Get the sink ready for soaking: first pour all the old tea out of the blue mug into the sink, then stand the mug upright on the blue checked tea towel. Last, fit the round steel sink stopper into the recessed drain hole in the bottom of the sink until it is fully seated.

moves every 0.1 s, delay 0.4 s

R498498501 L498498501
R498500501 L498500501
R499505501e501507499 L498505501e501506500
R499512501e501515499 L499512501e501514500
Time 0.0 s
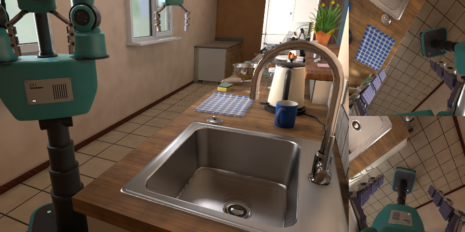C520 R416524430500600500407500464116e347419497 L498515557500600500406500465116e401412553

R499520501e501523499 L499520500e501522500
R499526501e501527499 L499526500e502526500
R498530501e502528498 L498530500e503527500
R498530500e502528497 L498530501e503526500
R498526500e501527498 L498526501e502526500
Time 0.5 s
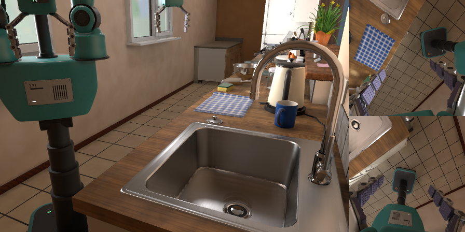C520 R416526430500600500407500464116e347420497 L498517557500600500406500465116e401413553

R499524500e501526499 L498524501e501526500
R499524501e501526499 L498523501e500526500
R498525501e501526499 L498524501e501526500
R498525501e501526499 L499524501e501526500
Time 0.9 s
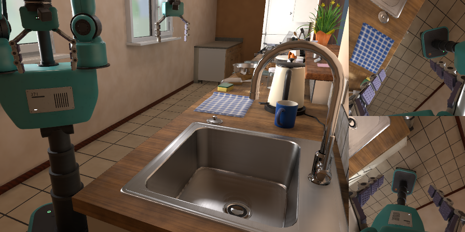C520 R416536430500600500407500464116e348430497 L498527557500600500406500465116e402422553

R498524501e501526499 L499524501e501526500
R499523501e500526500 L499523501e501526500
R499523501e500526500 L498523501e500526500
R499524501e501526499 L498524501e500526500
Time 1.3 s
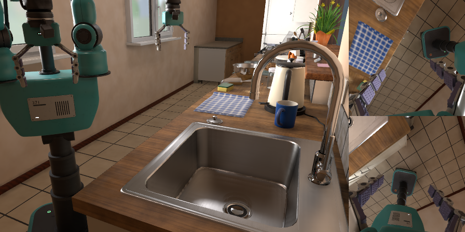C520 R416545430500600500407500464116e348439497 L498536557500600500406500465116e402431553

R499524500e501526499 L498524500e501526500
R499523500e500526500 L499523500e500526500
R499518500e499525501 L499518500e498526500
R498512501e498519502 L499511501e497520500
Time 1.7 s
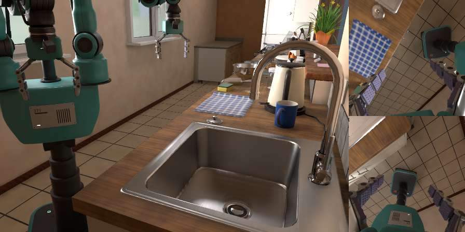C520 R416554430500600500407500464116e348448497 L498545557500600500406500465116e402440553

hold
R498500501
hold
hold
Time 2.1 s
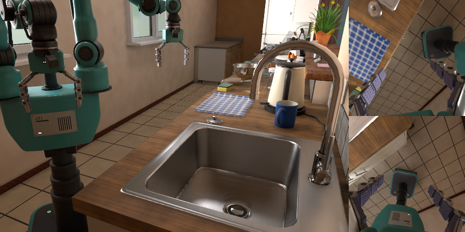C520 R416563430500600500407500464116e348456497 L498553557500600500406500465116e402449553

hold
hold
L501500498499498499500
L506501494499496497500
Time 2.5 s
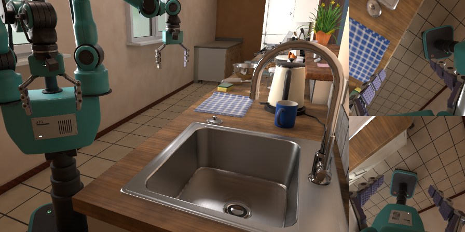C520 R416564430500600500407500464116e347459497 L498554557500600500406500465116e401452553

L513503488498492495500
L520504482497489493500
L527506477496485491500
L532508473496483490500
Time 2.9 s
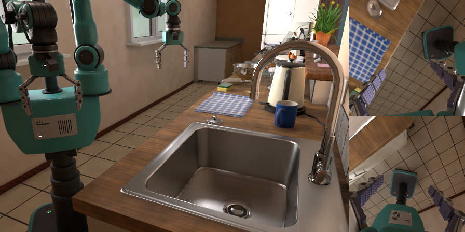C520 R416564430500600500407500464116e347459497 L499555557500600500407500463116e401452553

L535509471495481489500
L536509469495481488500
L536508469494481487500
L535508469494481487500
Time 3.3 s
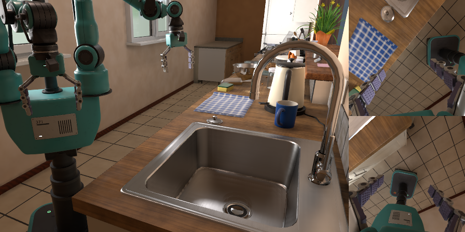C520 R416564430500600500407500464116e347459497 L506557551509600497413506451116e404451554

L535508470494481487500
L535508470495480488500
L536508469495480488500
L536508469495481488500
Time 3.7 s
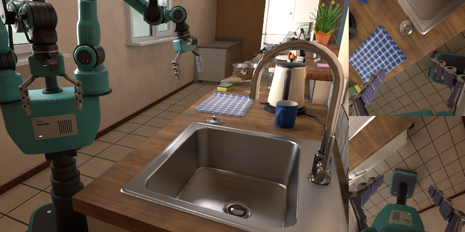C520 R416564430500600500407500464116e347459497 L520560540523597496428514432116e412452553

L536508469495481488500
L535507470495481488500
L535508470495481487500
L535508470495481487500
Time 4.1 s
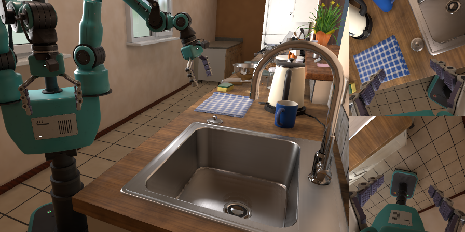C520 R416564430500600500407500464116e347459497 L532564529537593498449519416116e420453551

L535508470494481488500
L536507470494481488500
L535508470495481488500
L535508470495481488500
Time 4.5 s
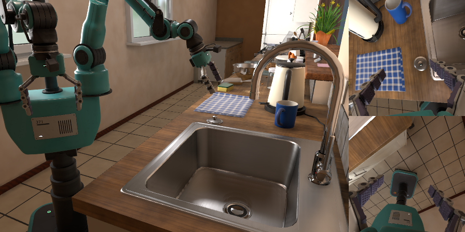C520 R416564430500600500407500464116e347459497 L545568519550587503472519406116e431456545

L535508470495480488500
L535507471495480488500
L535507470495481488500
L535508471495481488500
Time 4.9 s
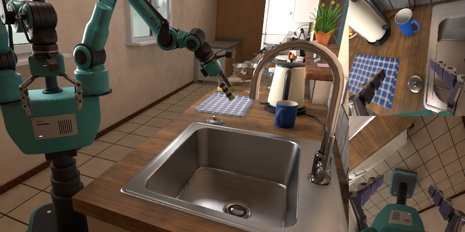C520 R416564430500600500407500464116e347459497 L558571509560579511497516401116e442461537

L535509475495483489500
L536510480496485490500
L536512490497489492500
L537514499498492494500
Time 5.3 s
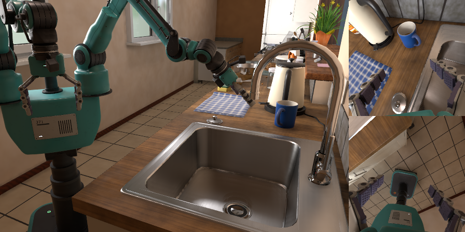C520 R416564430500600500407500464116e347459497 L571574498567571522523509403116e453470527

L534515507
L531514512
L523510511
L515506509
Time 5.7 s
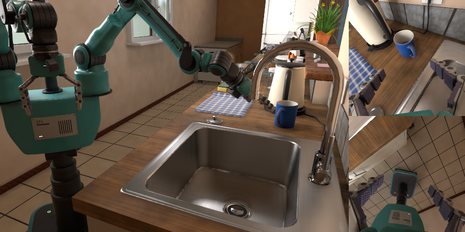C520 R416564430500600500407500464116e347459498 L584579492569565531540501408116e463483519

L507502504
hold
hold
hold
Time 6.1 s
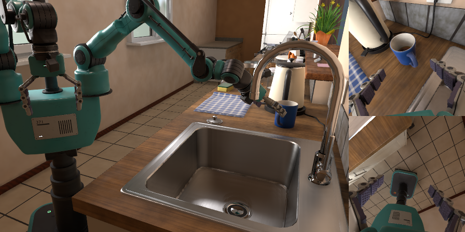C520 R416564430500600500407500464116e347459498 L595584495570564532542500409116e470492518

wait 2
L498497501
L497495501
hold
L498496501
hold
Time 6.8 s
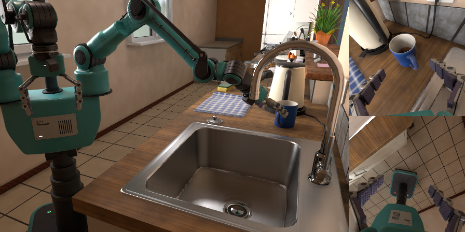C520 R416564430500600500407500464116e347459498 L596585496570564532542500409116e472493518

hold
L502499502
L505500504
L511502508
L517503511
L524506513
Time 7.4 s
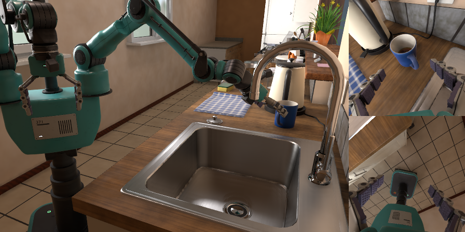C520 R416564430500600500407500464116e347459497 L596584496570564532542500409116e471493518

L527507515
L527507515500499500500
L524506514
L517503510
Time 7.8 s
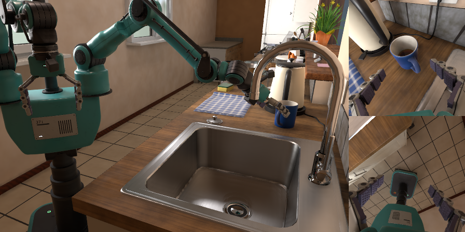C520 R416564430500600500407500464116e347459498 L599585498570564532542500409116e473495519

L511502507
L505499504
hold
hold
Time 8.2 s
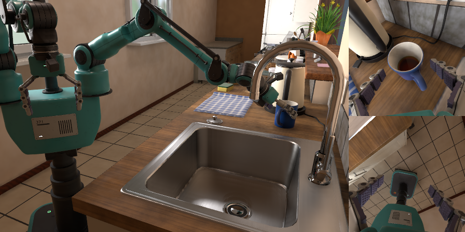C520 R416564430500600500407500464116e347459498 L609589503569564533543500410116e478502521

L499498501499500500460
L499498500500500500460
L499498500500500500460
L498498500500500500460
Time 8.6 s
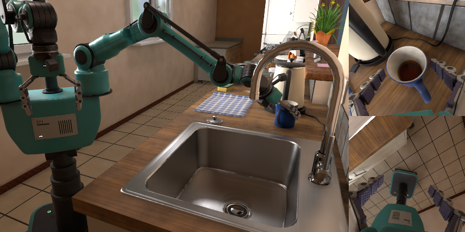C520 R416564430500600500407500464116e347459498 L612590505569564533543500410116e480505522

L498498501500500500460
L498498501500500500490
L498497501500500500490
L498494501500500500490
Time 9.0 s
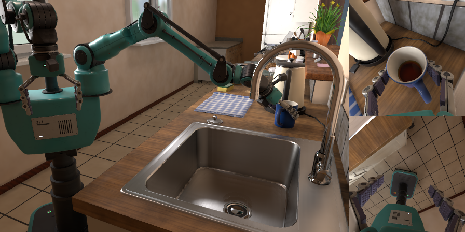C520 R416564430500600500407500464116e347459498 L612590505569564533543500410077e480505522

L497490500
L495481498
L493473496
L492467495
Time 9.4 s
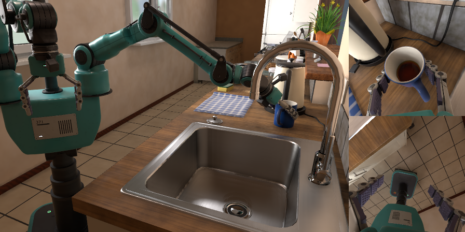C520 R416564430500600500407500464116e347459498 L612589505569564533543500410076e480505522

L493467495
L494473496
L496481497
L497488499
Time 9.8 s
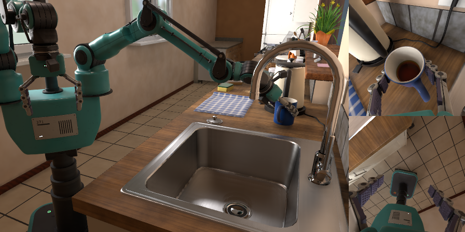C520 R416564430500600500407500464116e347459498 L611585504569564533543500410076e478502522

hold
hold
hold
L494496498499502500500
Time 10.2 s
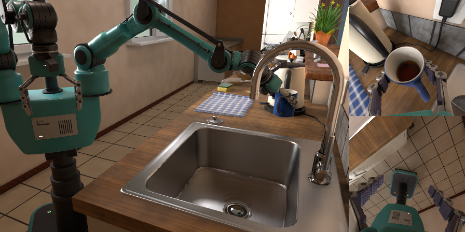C520 R416564430500600500407500464116e347459498 L609577502569564533543500410076e476497522

L489496494498505501500
L480496487497509501500
L472495481496513502500
L464495474495517503500
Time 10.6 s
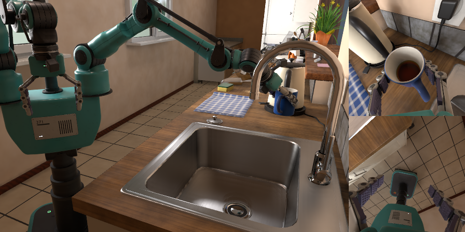C520 R416564430500600500407500464116e347459498 L609576502569564533543500410076e475496522

L458495470494520504500
L455495468494522504500
L454495467494523504500
L454495467494523504500
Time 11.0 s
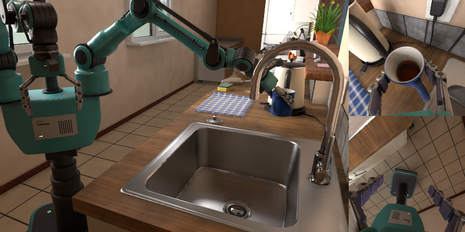C520 R416564430500600500407500464116e347459498 L604576498571566524534498406076e472490523

L453496466493523504500
L453495467493523504500
L453495467493523504500
L454495467493523504500
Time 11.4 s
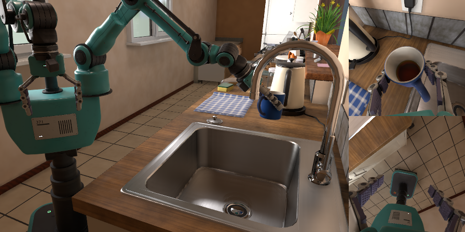C520 R416564430500600500407500464116e347459498 L590575487572570502510492401076e463479526

L454495467493523504500
L454495467493523504500
L455495468493522505500
L459495468491518507500
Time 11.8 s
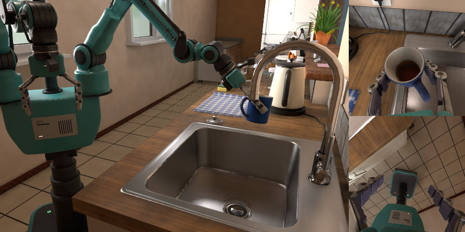C520 R416564430500600500407500464116e347459497 L575575476566572478484485402076e456472528

L465496469490513509500
L473496471488507513500
L479496472488503516500
L483496474487499519500
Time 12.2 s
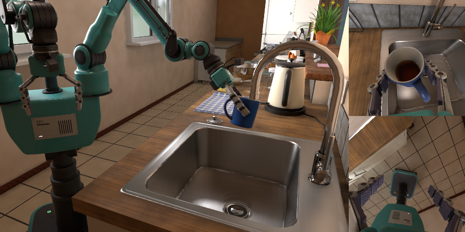C520 R416564430500600500407500464116e347459497 L560574464554572456460476411076e452469530

L485497474487497520500
L486497476486496520500
L487496477486496520500
L488496480486497520500
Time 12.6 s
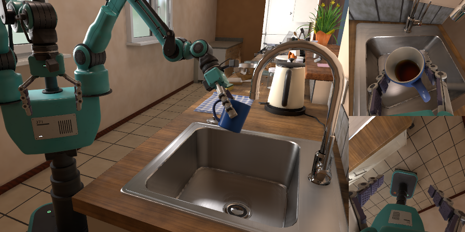C520 R416564430500600500407500464116e347459497 L550574454539572442455460420076e452469529

L490496483486497519500
L491496486486496519500
L492496488485496519500
L493496490486496518500
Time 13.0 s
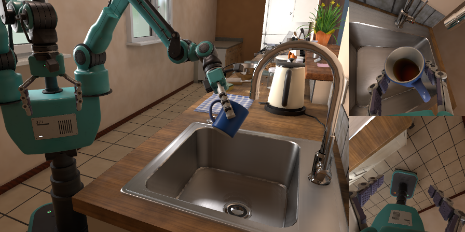C520 R416564430500600500407500464116e347459497 L545574445525569432470439427076e455472527

L495496493486497517500
L497496496486497516500
L498496499486497516500
L498496500486497516500
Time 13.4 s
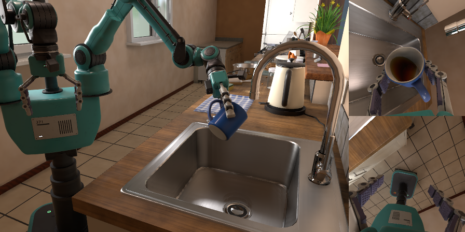C520 R416564430500600500407500464116e347459498 L542573439513561422489423438076e459475526

L498496501487497515500
L498496500486497515500
L498496500486496515500
L499496500485496516500
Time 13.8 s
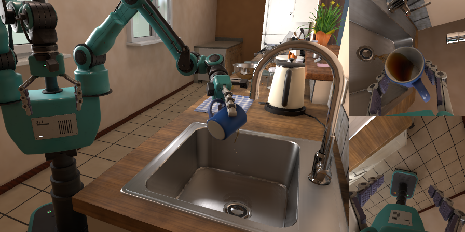C520 R416564430500600500407500464116e347459498 L541573437506549413508413452076e465480526

L499496501485496516500
L499496501484497516500
L498496501484497516500
L498496501484497516500
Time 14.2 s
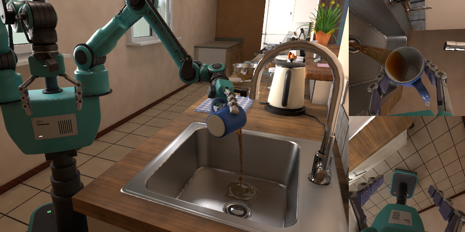C520 R416564430500600500407500464116e347459498 L541573437502534406526409467076e470486526

L498497501484496515500
L499497500486497513500
L499497500489497510500
L499497500493499506500
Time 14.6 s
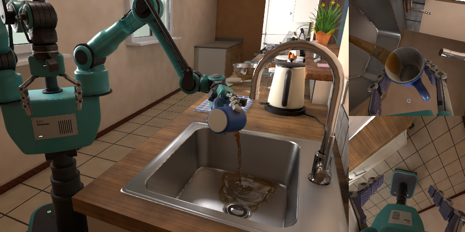C520 R416564430500600500407500464116e347459498 L541572437501517401544412486076e475493526

hold
L498497501499500501500
hold
hold
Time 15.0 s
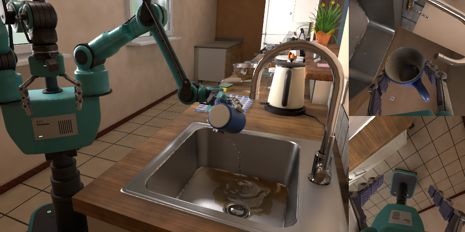C520 R416564430500600500407500464116e347459498 L541572437504500400558419502076e478500525

hold
L499497500501500499500
L499497501503501497500
L498497501506501494500
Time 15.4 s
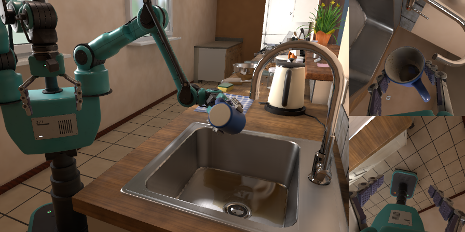C520 R416564430500600500407500464116e347459498 L541572437504497400561421505076e479501524

L498498501509502491500
L498498501512503488500
L499498501514504486500
L499498501516504484500
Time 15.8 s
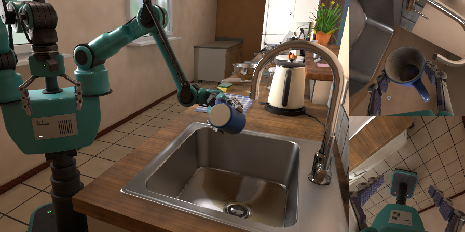C520 R416564430500600500407500464116e347459498 L541572437504499400560420504076e479500524

L499498502516503484500
L499499503516503484500
L500498505516503484500
L501499507516504484500
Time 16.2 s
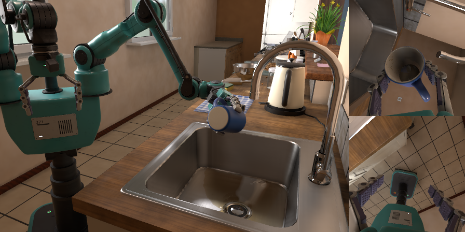C520 R416564430500600500407500464116e347459498 L541572437501511401549413491076e476495526

L502498509515504483500
L503498511515504483500
L504498515514503483500
L505497520514503483500
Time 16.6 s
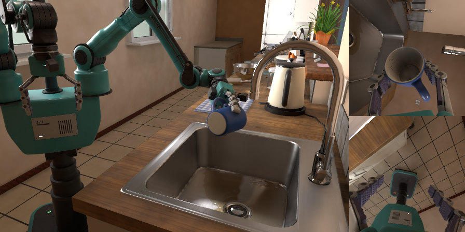C520 R416564430500600500407500464116e347459497 L542573437501531405531409471076e471487527

L506496525514503482500
L507495530514504482500
L507495534514504482500
L507494537514504482500
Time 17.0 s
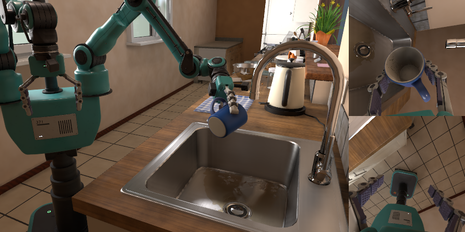C520 R416564430500600500407500464116e347459497 L543573441505547412511412453076e466481528

L507494539514503482500
L508495543514501483500
L508496547514499485500
L509498554513496487500
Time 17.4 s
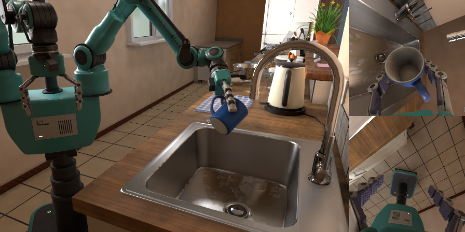C520 R416564430500600500407500464116e347459497 L546573450512560421490421439076e461475531

L509499559513493488500
L509500564513490489500
L509501567513488491500
L509501568512487491500
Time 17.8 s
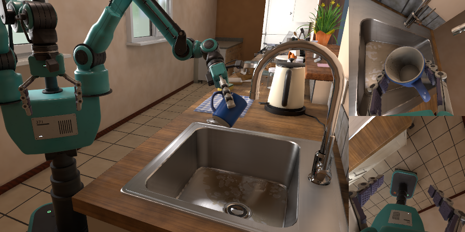C520 R416564430500600500407500464116e347459497 L549572464524569431474436427076e455469536

L510502569512487491500
L510502569512487491500
L509502569513487491500
L509501569513486491500
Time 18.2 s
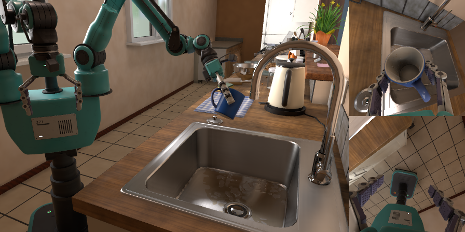C520 R416564430500600500407500464116e347459497 L552573485539574446474452416076e449464541

L509501569513486491500
L509501569512487491500
L509501569512487491500
L509501569512487491500
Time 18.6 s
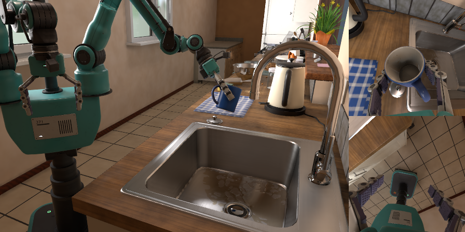C520 R416564430500600500407500464116e347459497 L556574509554576463483467407076e446462546

L509502568512487491500
L509504565511488492500
L508507561510490493500
L508512554507492495500
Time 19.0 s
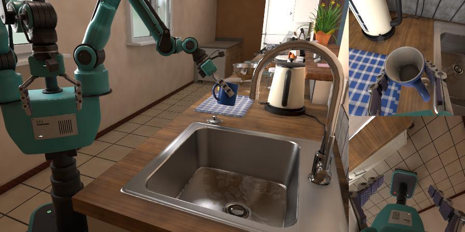C520 R416564430500600500407500464116e347459497 L559576532566573484495483402076e445461550

L506516547505495496500
L505519538502497498500
L503520530
L502518521
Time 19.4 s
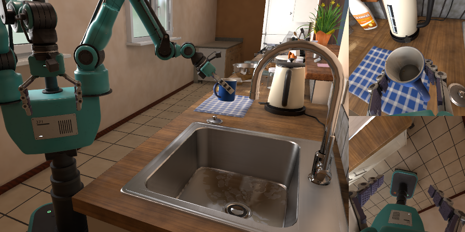C520 R416564430500600500407500464116e347459497 L562578555574567503507496400076e449463553

L500515513
L499509507
L498505503
hold
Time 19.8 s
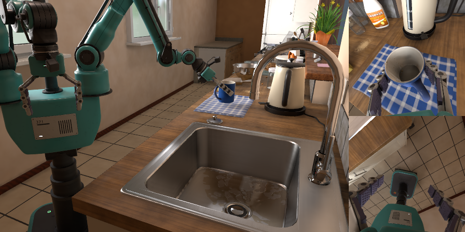C520 R416564430500600500407500464116e347459497 L564584569576564509511500401076e457468558

hold
hold
L500501501500500501540
hold
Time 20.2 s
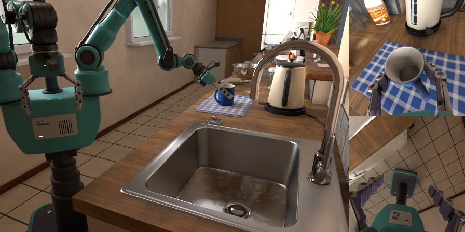C520 R416564430500600500407500464116e347459497 L565589572576564509512500401076e461471560

hold
hold
hold
hold
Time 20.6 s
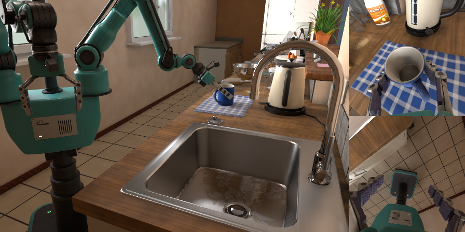C520 R416564430500600500407500464116e347459497 L565589572576564509512499401076e461471560

L498498500
L496496500
L491493500
L484486499
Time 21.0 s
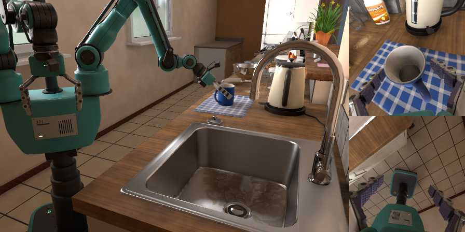C520 R416564430500600500407500464116e347459497 L565590572576565509512500401116e461472560

L476481498
L469474496
L464469494
L462464490
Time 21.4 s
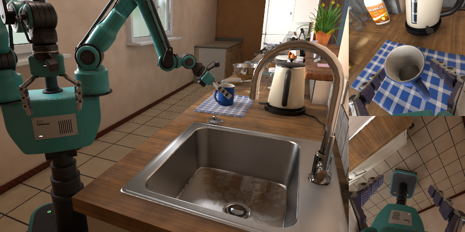C520 R416564430500600500407500464116e347459497 L564589572576565509512500401116e460471560

L462462486500500500493
L467466478501502502500
L473474471501504505481
L483486461501507509500
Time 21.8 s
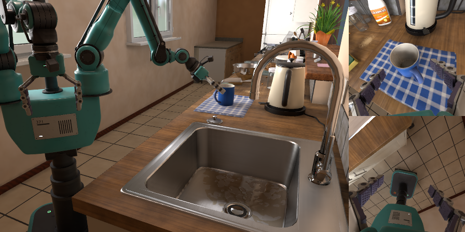C520 R416564430500600500407500464116e347459497 L555582571576565509512500401116e450464559

L491498454501510513483
L498507449501512516500
L501512446501513517482
L502515444501514518500
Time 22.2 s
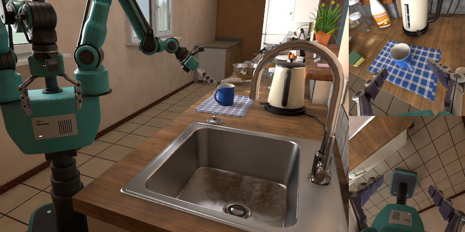C520 R416564430500600500407500464116e347459497 L543570564574567508510501400099e432456555

L502515444501514518483
L502516445501514518500
L501516447501513517490
L500520453501511514500
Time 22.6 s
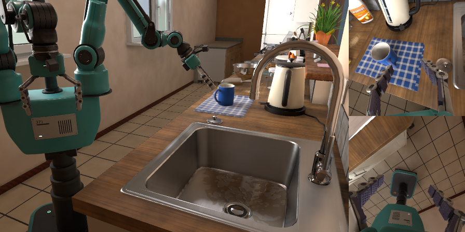C520 R416564430500600500407500464116e347459497 L542572547562579501497503400071e429455552

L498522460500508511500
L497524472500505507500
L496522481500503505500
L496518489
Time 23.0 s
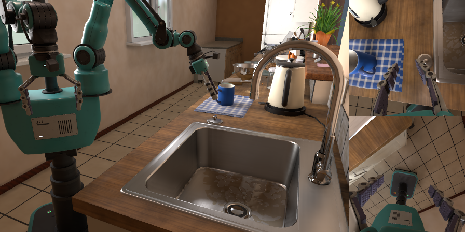C520 R416564430500600500407500464116e347459497 L543578528544590494481502402045e438458547

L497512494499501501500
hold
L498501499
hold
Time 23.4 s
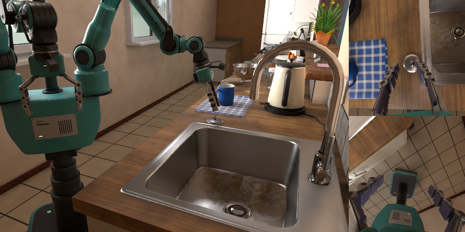C520 R416564430500600500407500464116e347459497 L543586516533594492473501404046e447463542

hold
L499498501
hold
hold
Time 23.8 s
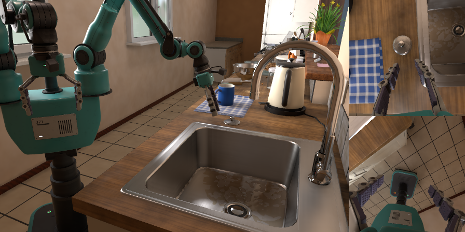C520 R416564430500600500407500464116e347459497 L543590514532594491473500404046e449464541

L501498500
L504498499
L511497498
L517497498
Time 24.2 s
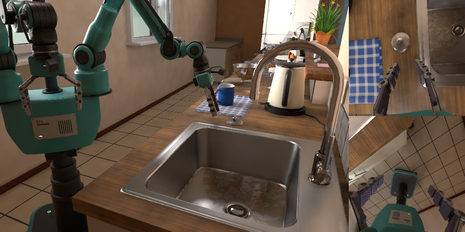C520 R416564430500600500407500464116e347459497 L543590514532594491473500404046e449464541

L524497497
L528497496500499499500
L529497495
L526497495
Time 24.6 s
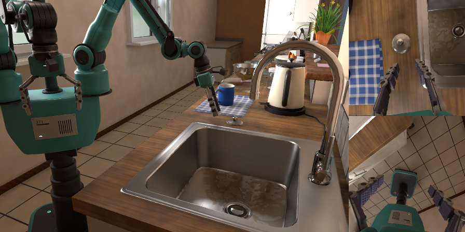C520 R416564430500600500407500464116e347459497 L544590514532594491473500404046e450465541

L520497497
L513498498
L507498499
L502498500
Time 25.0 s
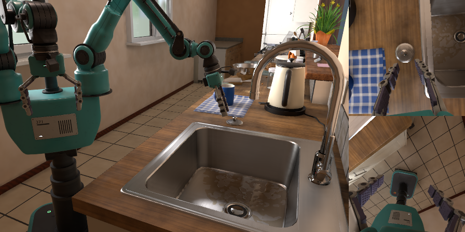C520 R416564430500600500407500464116e347459497 L553590512532594491473500404046e455468540

hold
hold
L499499501
L500501500
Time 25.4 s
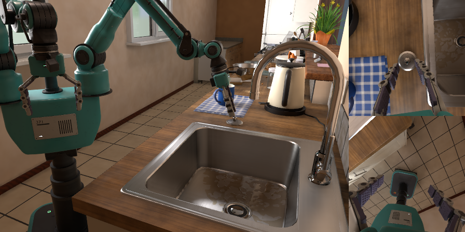C520 R416564430500600500407500464116e347459497 L560590511533594491473500404046e458471539

L501504500
L502507500
L503509500
L503509500
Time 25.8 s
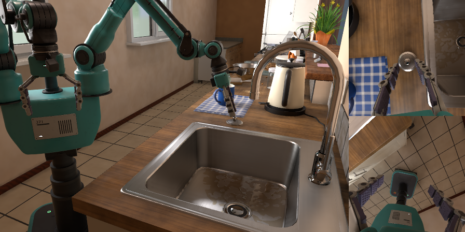C520 R416564430500600500407500464116e347459497 L560590511533594491473500404046e458471539

L502506500
L501504500500499499500
hold
hold
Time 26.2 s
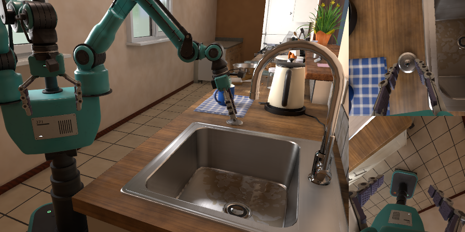C520 R416564430500600500407500464116e347459497 L561592511533594491473500404046e460472539

L499498501500500500500
L499498501500500500460
L499498501500500500460
L498498500500500500460
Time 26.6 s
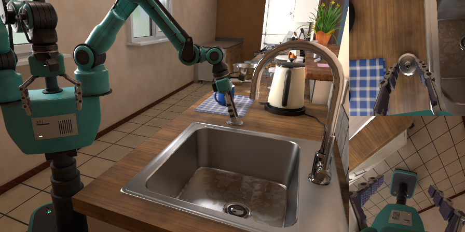C520 R416564430500600500407500464116e347459497 L562595511534594491474500403046e462474538

hold
L498498500500500500470
L499498501
L499497501
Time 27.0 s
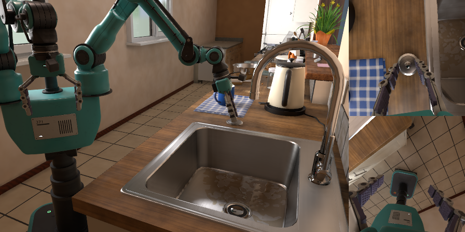C520 R416564430500600500407500464116e347459497 L562595511533594491474500403045e462474538

L499495501
L499491501
L499485501
L499479500
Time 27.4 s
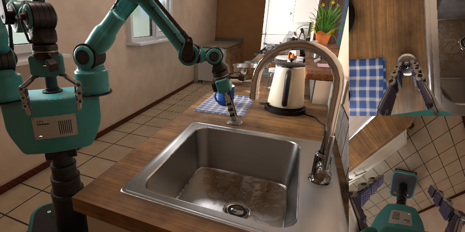C520 R416564430500600500407500464116e347459497 L562595511533594491474500403019e462474538

L499475500
L498475500
L498479501
L498485501
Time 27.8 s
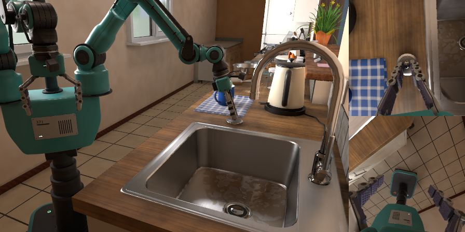C520 R416564430500600500407500464116e347459497 L562593511533594491474500403019e461473538

L499491501
hold
hold
hold
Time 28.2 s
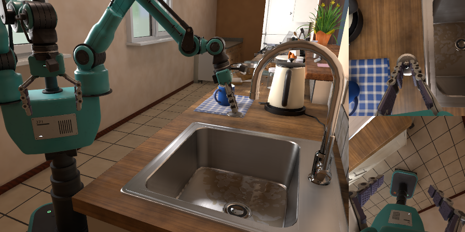C520 R416564430500600500407500464116e347459497 L562585511533594491474500403019e457470539

L496497495500501500500
L491497489500503500500
L484497477500505500500
L477498466500508500500
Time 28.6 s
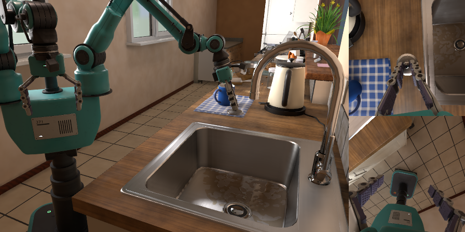C520 R416564430500600500407500464116e347459497 L562584511533594491474500403019e456469540

L470498455500510500500
L466498448499511500500
L463498444499512500500
L463497442499513500500
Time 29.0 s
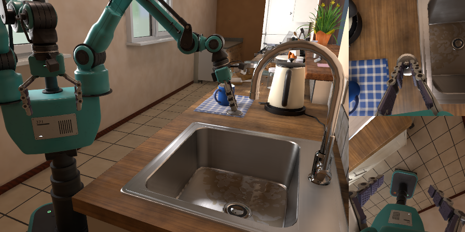C520 R416564430500600500407500464116e347459497 L560584508533594491472500404019e455468539

L463498442500513500500
L464499442500513501500
L469504442499512501500
L475510442499511501500
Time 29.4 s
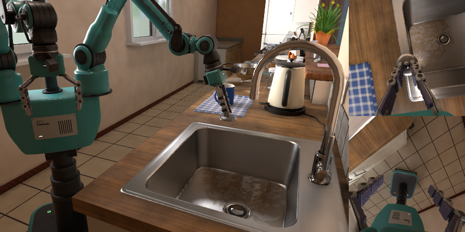C520 R416564430500600500407500464116e347459497 L549584491532594487460500408019e451467534

L484518442499510500500
L492525442499509500500
L500530445499508500500
L506532449499506500500
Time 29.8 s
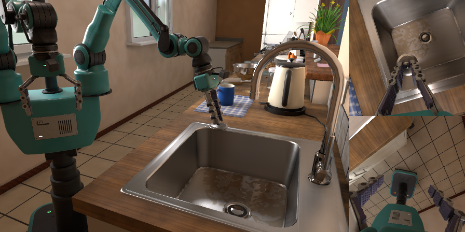C520 R416564430500600500407500464116e347459497 L538584470529594482447501415019e447467527

L512533455500504500500
L518534460500503500500
L524534466
L528534470
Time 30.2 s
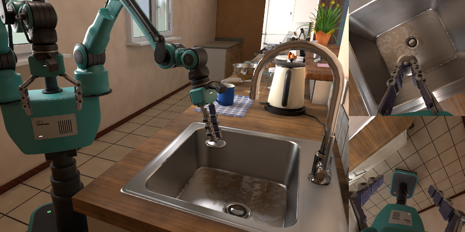C520 R416564430500600500407500464116e347459497 L534592450527594479438500422019e452474516

L527531474
L524527478
L518520484
L512512490
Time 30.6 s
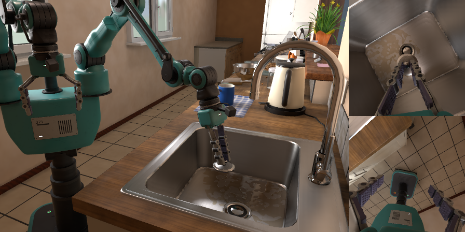C520 R416564430500600500407500464116e347459498 L540605435525594478434500425019e460489506

L506505496
hold
hold
L499498500
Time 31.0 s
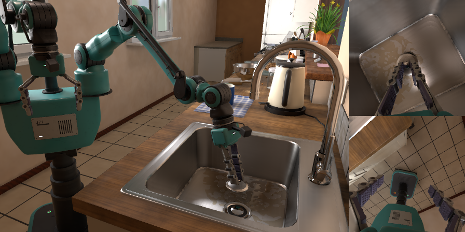C520 R416564430500600500407500464116e347459498 L549616427525594478434500425019e466504500

hold
hold
L499501501
L498506501
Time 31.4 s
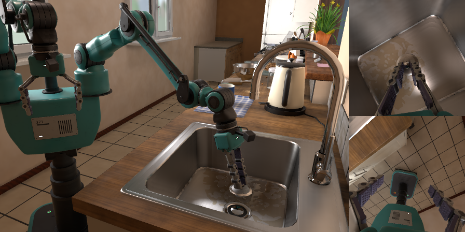C520 R416564430500600500407500464116e347459498 L551618426525594477434500425019e467506500

L498515502
L497523502
L497529503
L497532503
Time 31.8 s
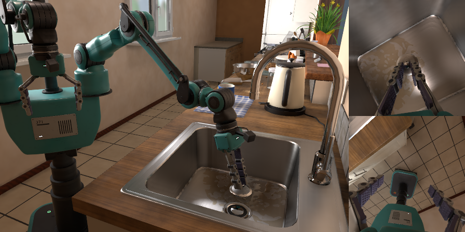C520 R416564430500600500407500464116e347459498 L551618426525594478434500425019e467507500

L497530503
L497526502
L497519501
L498512501
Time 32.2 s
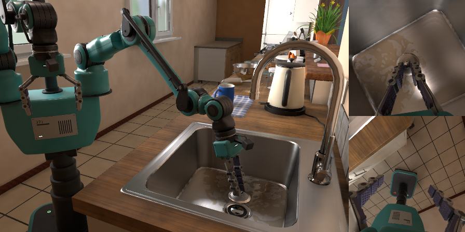C520 R416564430500600500407500464116e347459498 L551625426526594477434500425019e468511498

L499506501
L499503501
hold
hold
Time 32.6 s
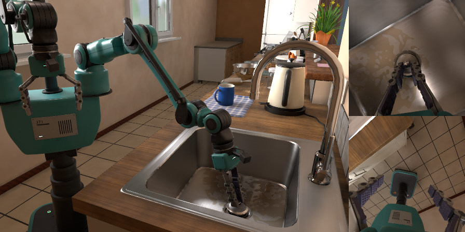C520 R416564430500600500407500464116e347459498 L550636427526594477434500425019e470518497

hold
L499499500
L499498500500500500523
hold
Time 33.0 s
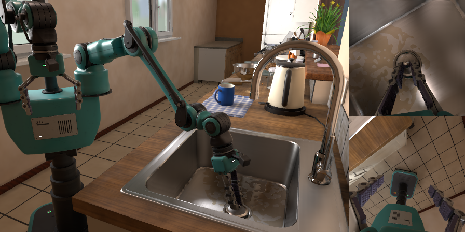C520 R416564430500600500407500464116e347459498 L550637427526594477434500425019e470520497

hold
hold
L499497501
hold
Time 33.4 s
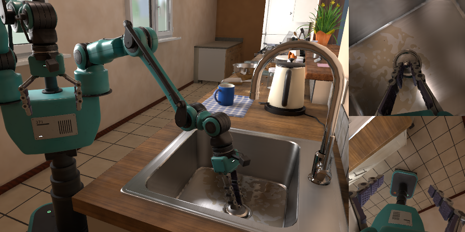C520 R416564430500600500407500464116e347459497 L550637427526594477434500425019e470520497

L499497501
L499494501
L498489501
L496480503
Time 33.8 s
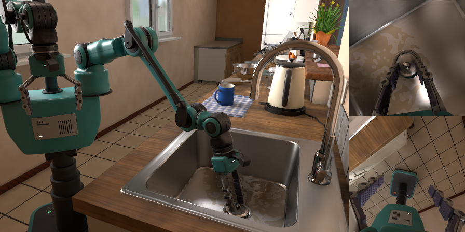C520 R416564430500600500407500464116e347459498 L550637427526594477434500425042e470520497

L494471504500500499507
L490461508
L486455512500500500519
L481450517
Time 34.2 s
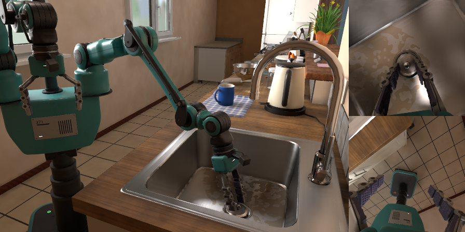C520 R416564430500600500407500464116e347459498 L550636427526594477434500425042e470519497

L477449521500500500515
L473448524
L471448526500500500516
L469448526
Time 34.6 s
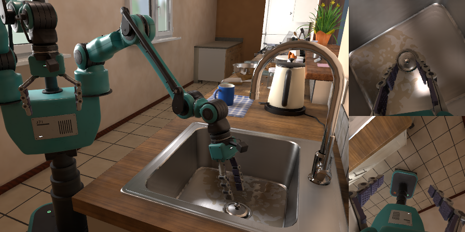C520 R416564430500600500407500464116e347459498 L547625429526594477434500425060e467508499

L469448526500500500517
L470448526
L471449526500500500513
L473453524
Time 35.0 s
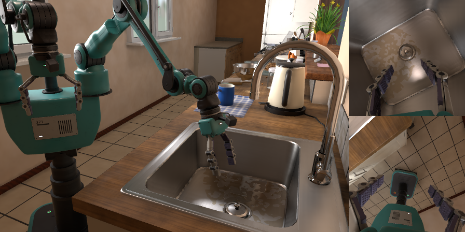C520 R416564430500600500407500464116e347459498 L539608436526594477434500425086e460489506

L477460520500500500504
L482470515
L488480510
L493488505
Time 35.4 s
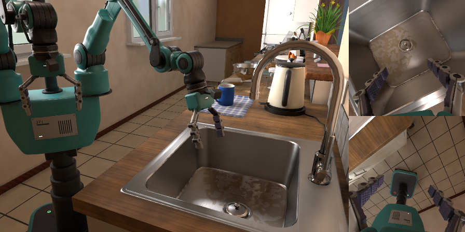C520 R416564430500600500407500464116e347459497 L529591445526594477434500425112e449473515

hold
L499497501
L499498501
hold
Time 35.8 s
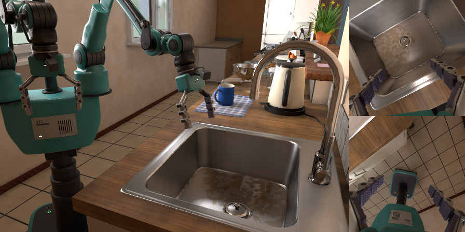C520 R416564430500600500407500464116e347459497 L522579451526594477434500425116e440465523

hold
hold
hold
hold
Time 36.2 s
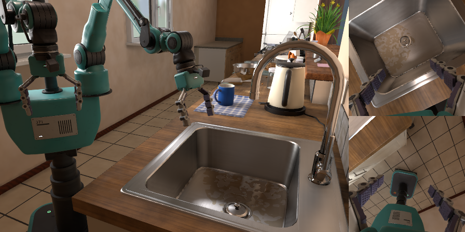C520 R416564430500600500407500464116e347459497 L522578451526594477434500425116e439464524

hold
hold
hold
hold
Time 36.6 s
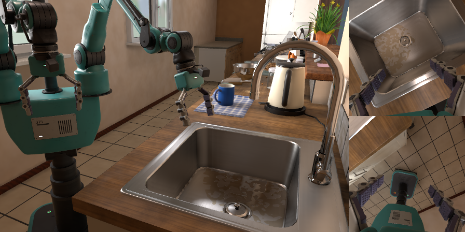C520 R416564430500600500407500464116e347459497 L522578451526594477434500425116e439464524

hold
hold
hold
hold
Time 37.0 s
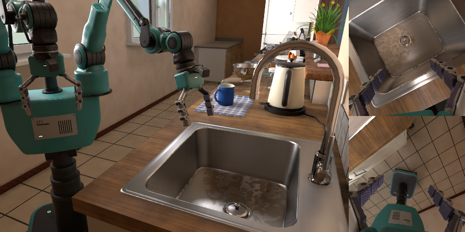C520 R416564430500600500407500464116e347459497 L522578451526594477434500425116e439464524

hold
hold
hold
hold
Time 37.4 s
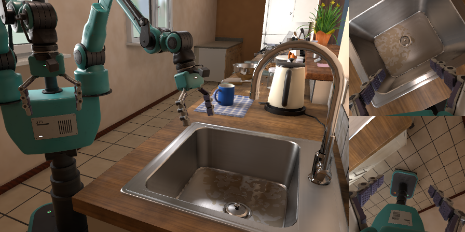C520 R416564430500600500407500464116e347459497 L522578451526594477434500425116e439464524

done
